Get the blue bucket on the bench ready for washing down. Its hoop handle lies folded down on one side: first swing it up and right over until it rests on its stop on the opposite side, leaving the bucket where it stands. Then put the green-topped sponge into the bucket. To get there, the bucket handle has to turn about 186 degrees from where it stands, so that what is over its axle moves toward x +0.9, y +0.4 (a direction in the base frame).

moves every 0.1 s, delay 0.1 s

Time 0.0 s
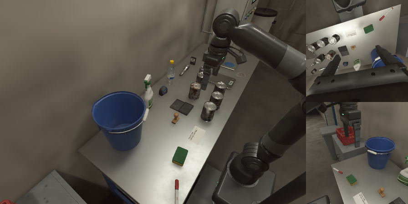C544 R561605390500600500441500419110e639594350

hold
R499502500501499500500
R497505499504498500494
R492510497508496500500
R488516495512493500495
R485520493515491501500
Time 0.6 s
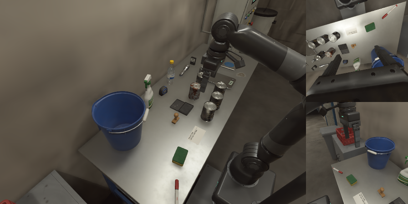C544 R558609390500599510445508417099e641594349

R484522493517490501495
R483522493517490501500
R483522493517490501495
R483522493517490501500
R483522492518490501495
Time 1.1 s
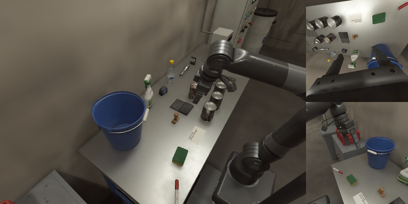C544 R550619387495593536458530414089e646595346

R482521492518490500500
R483521492517490501495
R482521493517490501500
R483521492517490501495
R482521492517490500500
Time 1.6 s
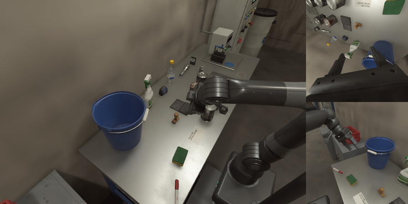C544 R541630383486578561472556422075e649595344

R482520492517490500495
R482520492517490501500
R482521491517490501495
R482521491517490501500
R482520491517490500495
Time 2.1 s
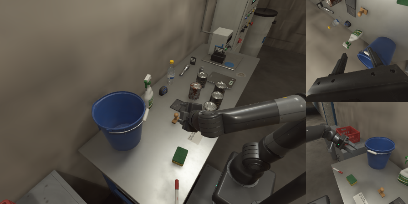C544 R531642378472554579484579441064e646595344

R482519490517490500500
R481520490517490500495
R482520490517490501500
R482520490517490501495
R482520489517490500500
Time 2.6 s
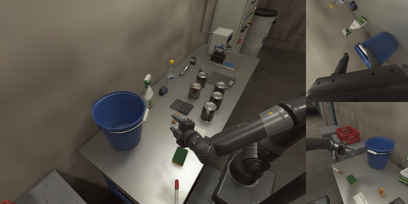C544 R523650374459531586491592462050e638594346

R481520489517490500495
R481520490517490500500
R481520491517490501496
R479518494516490501500
R477516500514491500500
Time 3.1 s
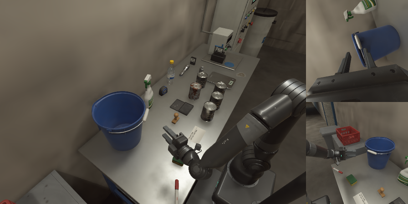C544 R512661368443503582495600493040e614595355

R479511506509494500500
R485505510505497500500
R492500508
R497500505
hold
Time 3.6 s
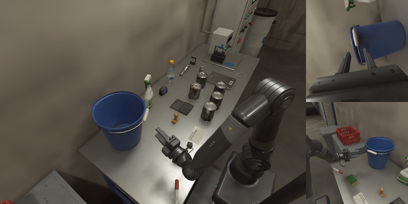C544 R505664371439496579495600502040e605597359

hold
R499499501
R496499504
R491498510500500500497
R484497519500501500500
R478496527
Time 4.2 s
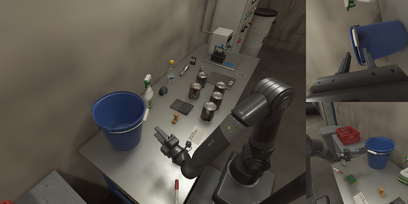C544 R503664373439496579495600502040e604597359

R474497532500501500496
R476498531
R481499526
R486499518
R491499511
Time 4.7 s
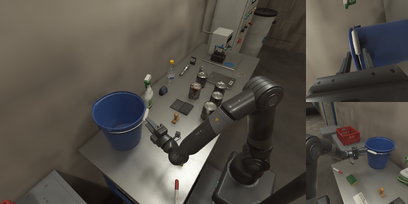C544 R492662388440496580495600502036e599599364

R495499506
R498500503
hold
R500500500
R500499500499500500488
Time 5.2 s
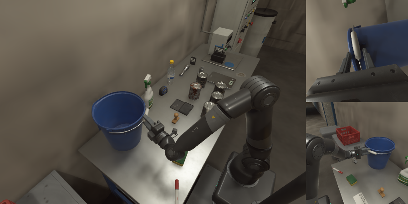C544 R489662391440496580495600502036e598600366

hold
hold
hold
hold
hold
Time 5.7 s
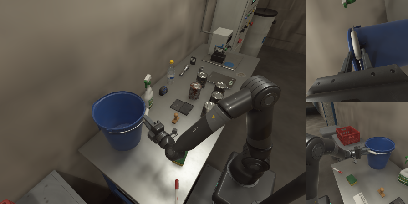C544 R489662391440496580495600501025e598600366

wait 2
R500497500500500498500
R501493500499500494500
R500485500498500489500
R500480499497500485500
R497476499496501482500
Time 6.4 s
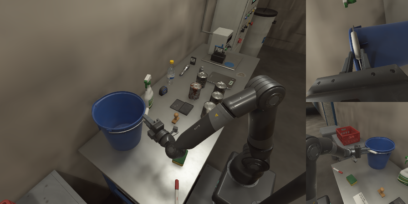C544 R489660391440502580503600500024e602598364

R496475499496501481500
R492475500496502481500
R489476500496502481500
R483478499498504481500
R479478497500505481500
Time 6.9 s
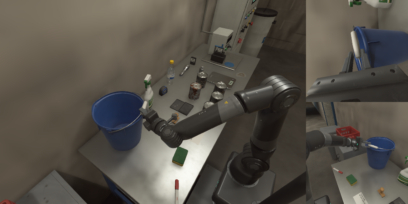C544 R486646391449529581538592491024e608596361

R472480495504505482500
R469480493509505484500
R467483492514504488500
R467485490517501491490
R468489490519498493500e462519500
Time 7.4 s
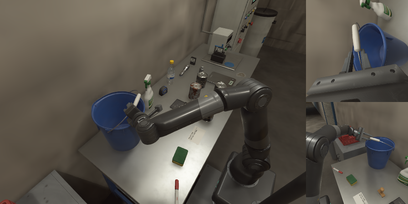C544 R474638388464532588560580495024e589603365

R469492490520496493500
R471496491519495492500
R472498492517495490500
R474501494515498487500
R476503495514500485500
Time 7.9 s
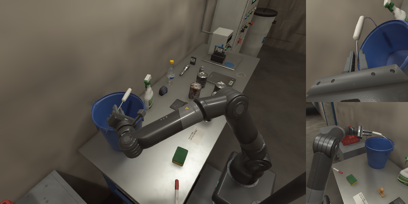C544 R457634384462509592572565523014e570613363

R478504496513501485500
R480504498513502485500
R481505498512502484500
R483507497511503483500
R486507497511504484500
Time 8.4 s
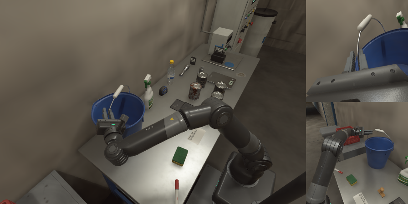C544 R447636382467499594587537531014e559623359

R488508498511505484500
R490507499510505484500
R491507498510506484500e484519494
R493506499510506484500
R493507499510506484500
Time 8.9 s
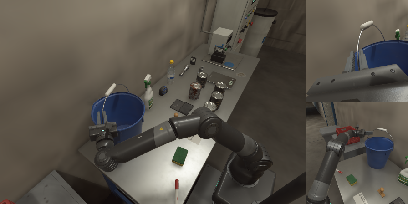C544 R442640381474491596596508527014e552630355

R495505499509506484500
R494506499509506483500
R496505499509506483500
R496506499509506483500
R496506499509506483500
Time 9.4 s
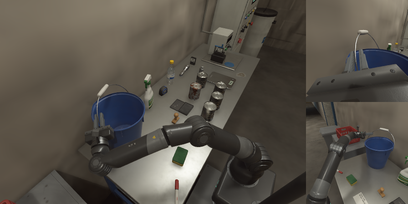C544 R439643381480483596596476515014e546638351

R496505498509505483500
R496504498508505483500
R496503498507504484500
R497503498505503487500
R498502498503502492500
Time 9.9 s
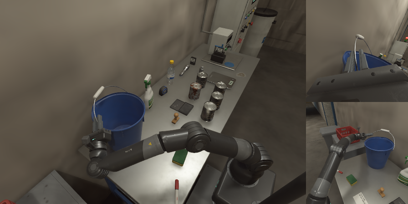C544 R436646380483474595584446500014e542644348

R499501500502501496500
hold
hold
hold
hold
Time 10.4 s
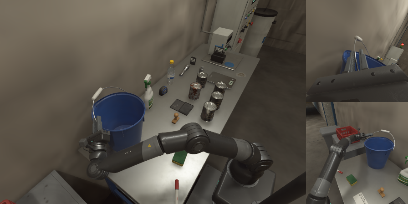C544 R436646379482473595581441498014e542644347

R499500499501501497500
R497500498502503494500
R495501496503504490500
R494502496504506488500e492515497
R494503495505506486500
R494503496505506487500
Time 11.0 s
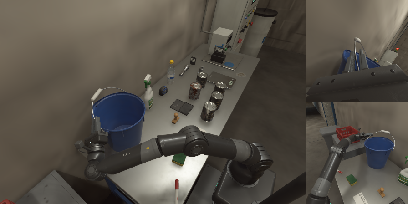C544 R434647378485471594571430490014e539650346

R496501496504504490500
R497501498502503493500
hold
hold
hold
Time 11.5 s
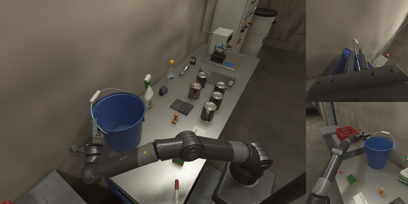C544 R432648377486469594560422483014e537653344

hold
R499501500500499497500
R497503500500498493500
R497505501499498490500
R497506501499498490500
R497506501499498490500
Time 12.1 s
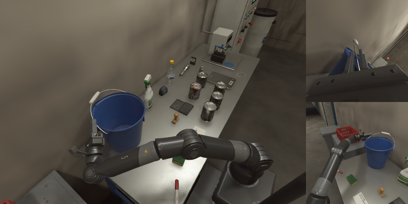C544 R431649377480472594551416485014e539650345

R496507501498497490500
R497507501498498489500
R497507500498498489500
R497506500498498489500
R498507500497498490500
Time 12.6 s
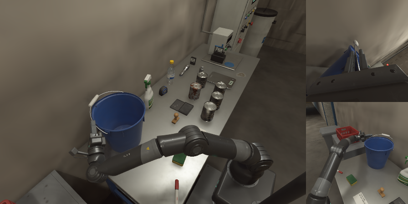C544 R429653377472479594535407490014e541646346

R498507501497498490500
R498507501498498489500
R498506501498499489500
R499507500497499490500
R499508500497499490500e502497507
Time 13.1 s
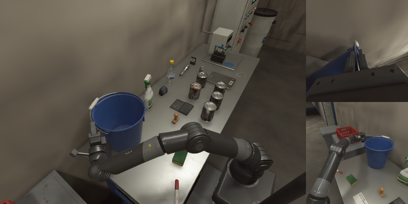C544 R428656378467488594520402494014e542643347

R500507500497499490500
R499507500497499489500
R500506500497500490500
R500506501498500491500
R500505500498500493500
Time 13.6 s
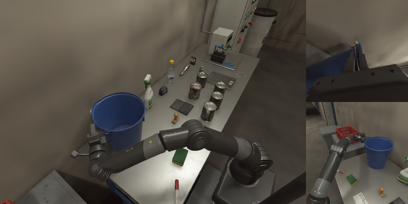C544 R428660378465499594502400499014e543642350

hold
hold
hold
R499500493
R498500484500500500506
R501501469497503502500
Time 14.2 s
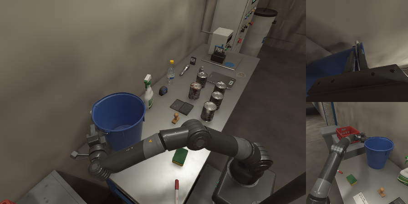C544 R428661377465502594497400501014e543642350

R507502462493506505511
R517504464489508507500
R525504477488510508504
R530504486487511509500
R530505488486511510504e506489503
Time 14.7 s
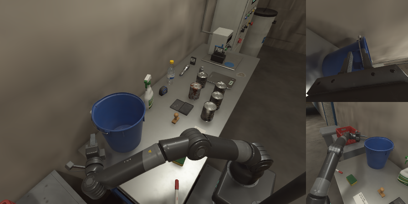C544 R433663362474512596506401514029e542645341

R532504491486512510500
R531506491486512509504
R531505491486511509500
R531505491485511509504e513481503
R532505491486512509500e516479500
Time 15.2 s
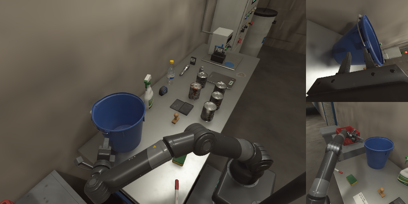C544 R450666356489533594529411535041e548636344

R531505491486512509504e517479498
R531505493486512509500e517479503
R531505494486513509504
R531506495487513509500
R531507496487513509503
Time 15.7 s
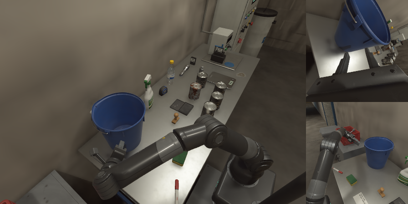C544 R466669352500554584551428546049e557626346

R531507497488514509500
R531506498488514509504
R531506500488514508500
R531506501488514508504
R530507501489515508500
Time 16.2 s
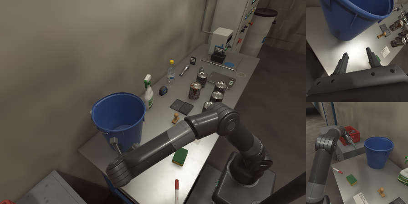C544 R480672351507569572570445546056e565617352

R530507502489516509503
R530508504489516508500
R531507506490515508503
R530507506490515508500
R530507507490516508503
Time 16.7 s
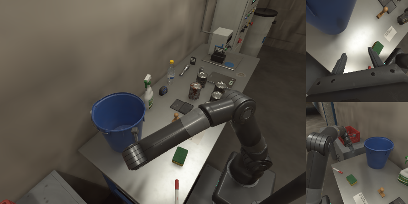C544 R497676353513584553589466532066e582606358

R529508508490517507500
R529508509491517507503
R529508510491516507500
R529507511491516507503
R529507511491517506500
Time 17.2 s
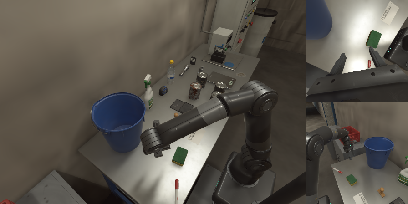C544 R511681358513593535598482510075e599599360

R529507511491517506503
R528508511491517507500
R528507511491516507503
R528507511491517507500
R528508511491517507503
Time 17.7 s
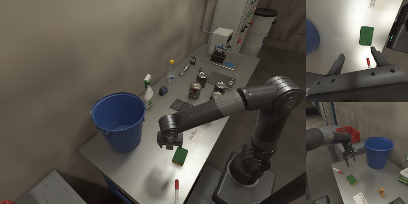C544 R525685363509598516598494483081e616595358

R528511511491517507500
R526516511492516506500
R521523509494512505500
R515529506495509503500
R508526503
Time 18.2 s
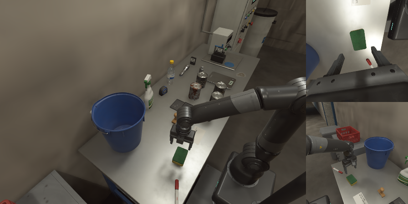C544 R537692368501600502591500459084e627593354

R503518502
R501508500
hold
hold
hold
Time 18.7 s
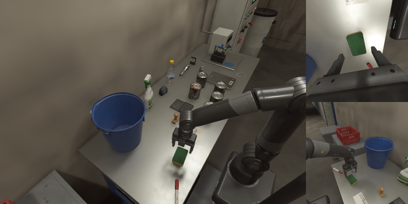C544 R539700369500600500590500456084e626594355

R500505500
R500512500
R500524500
R500532500500500501497
R501535500
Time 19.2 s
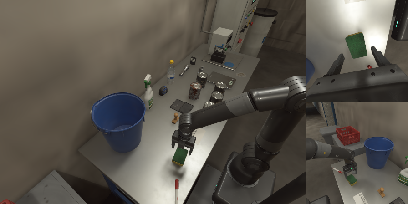C544 R539707369501600500590499456084e623594356

R501531500
R501522500
R501514500
R501506500
hold
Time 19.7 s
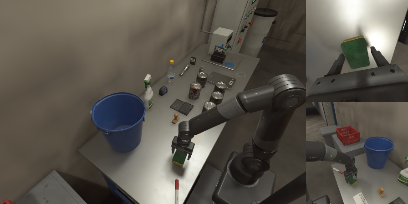C544 R540719369500600500590500456081e615595360

hold
R500500500500500500465
hold
hold
hold
hold
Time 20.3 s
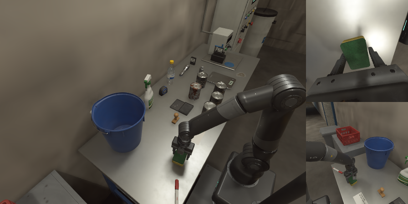C544 R540719369500600500590500456060e615595360

hold
hold
R500500500
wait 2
R500492500
R499483500
R497467501
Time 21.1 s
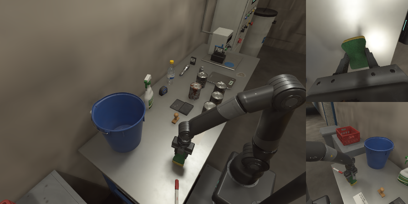C544 R540717369500600500590500456048e617594359

R495455502
R491446504501500501500
R485445506501500502500
R479446508501500503500
R475447510501500504500
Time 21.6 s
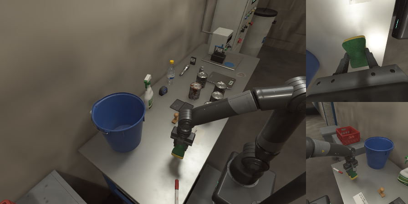C544 R535693371498600501590503456047e627593354

R474448511501500504500
R473448511501500504500
R472449512501500504500
R471450512501500504500
R470451513501500505500
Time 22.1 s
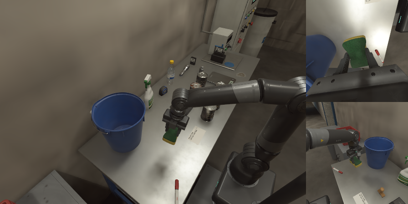C544 R523669375491600502589509456047e625594355

R467453513501500506500
R461460515502500506500
R454469517502500506500
R448481518502500505500
R444490518501500505500
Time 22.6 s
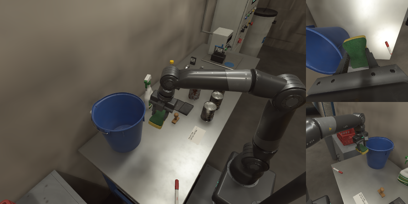C544 R506647382482598505588518457047e614595361

R442497518501500504500
R441500518501500504500
R441503517501500504500
R442504516501500504500
R448505515501500504500
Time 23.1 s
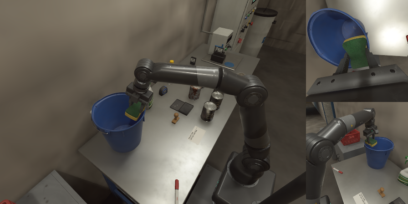C544 R475645392476597507587525457047e584607374

R454504513501500504500
R467503510
R479503506
R490501503
hold
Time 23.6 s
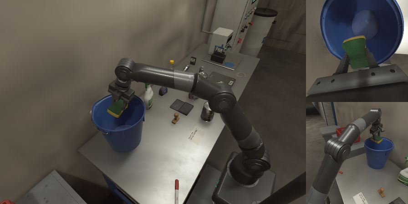C544 R457646397472596507586528457047e569617377

hold
hold
hold
R500506500
R500514500500500499500
R500528500499500497500
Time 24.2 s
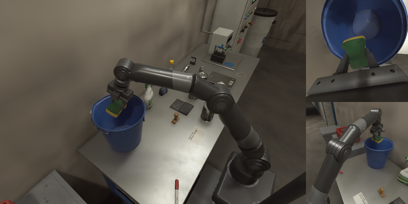C544 R457648397472596508586529457047e569617377

R499539500499500495500
R499547500498500494500
R499548499498500494500
R500549500498500494500
R500550499498500494500
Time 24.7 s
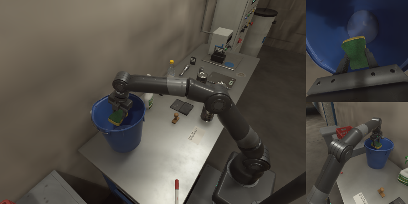C544 R456666397479598505588521456047e567619379

R500549500499500494500
R499550499499500493500
R500548499498500493500
R500548500498500494500
R500543501498500495500
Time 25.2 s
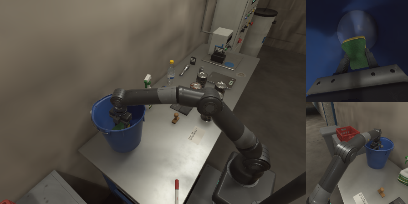C544 R456691397491600503589509456047e560626381

R499537500499500496500
R500530500499500496500
R500523500
R500516501500500498500
R500509500
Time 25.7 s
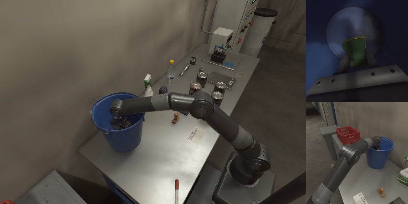C544 R456710397498600500590502456047e554633383

R500504500500500499500
R500501500
hold
hold
hold
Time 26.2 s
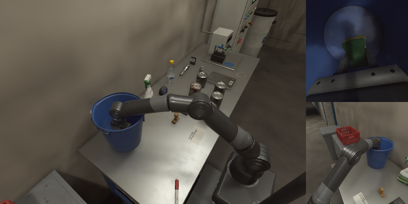C544 R456712397499600500590501456047e553634383

R500499500500500500524
hold
hold
hold
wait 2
R500496500500500501500
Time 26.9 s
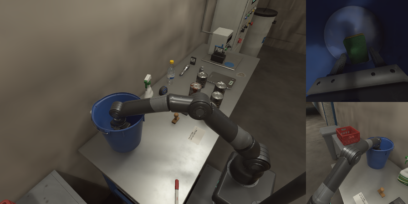C544 R455712397499600500590501456071e553634383

R500488500
R501474500501500503500
R501459500501500505500
R501446500502500507500
R500441501502500507500
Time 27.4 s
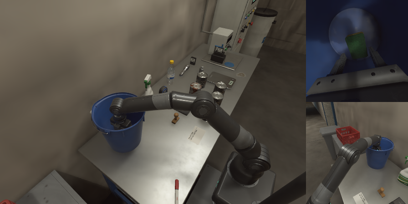C544 R456700397494600502590506456071e559628382

R501439500502500508500
R501439500502500508500
R501438499502500508500
R500440500502500507500
R501439500502500507500
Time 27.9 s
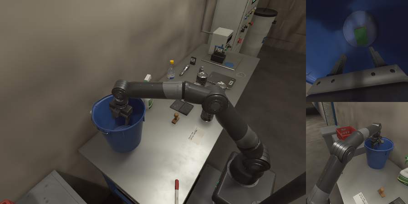C544 R456669397481598505588520456071e567619379

R502439500502500507500
R504443499502500505500
R506449499501500503500
R507460498500500502500
R507473499
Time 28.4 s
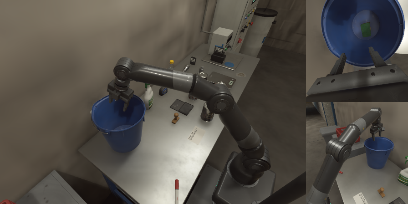C544 R458643397472596508586528457071e569617377

R504486499
hold
R500499500
hold
hold
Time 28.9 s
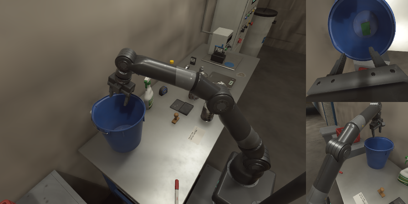C544 R460636396471596507585529457071e568617376

hold
hold
hold
hold
hold
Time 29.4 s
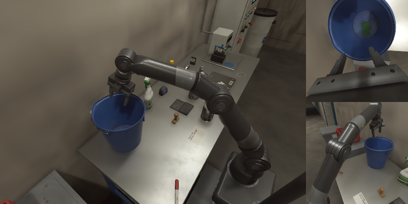C544 R460636396471596508585529457071e568617376

hold
hold
hold
hold
hold
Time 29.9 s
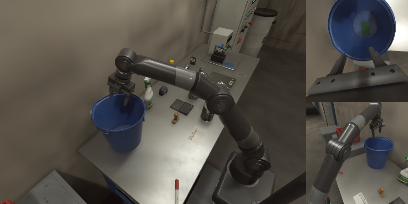C544 R460636396471596507585529457071e568617376

done
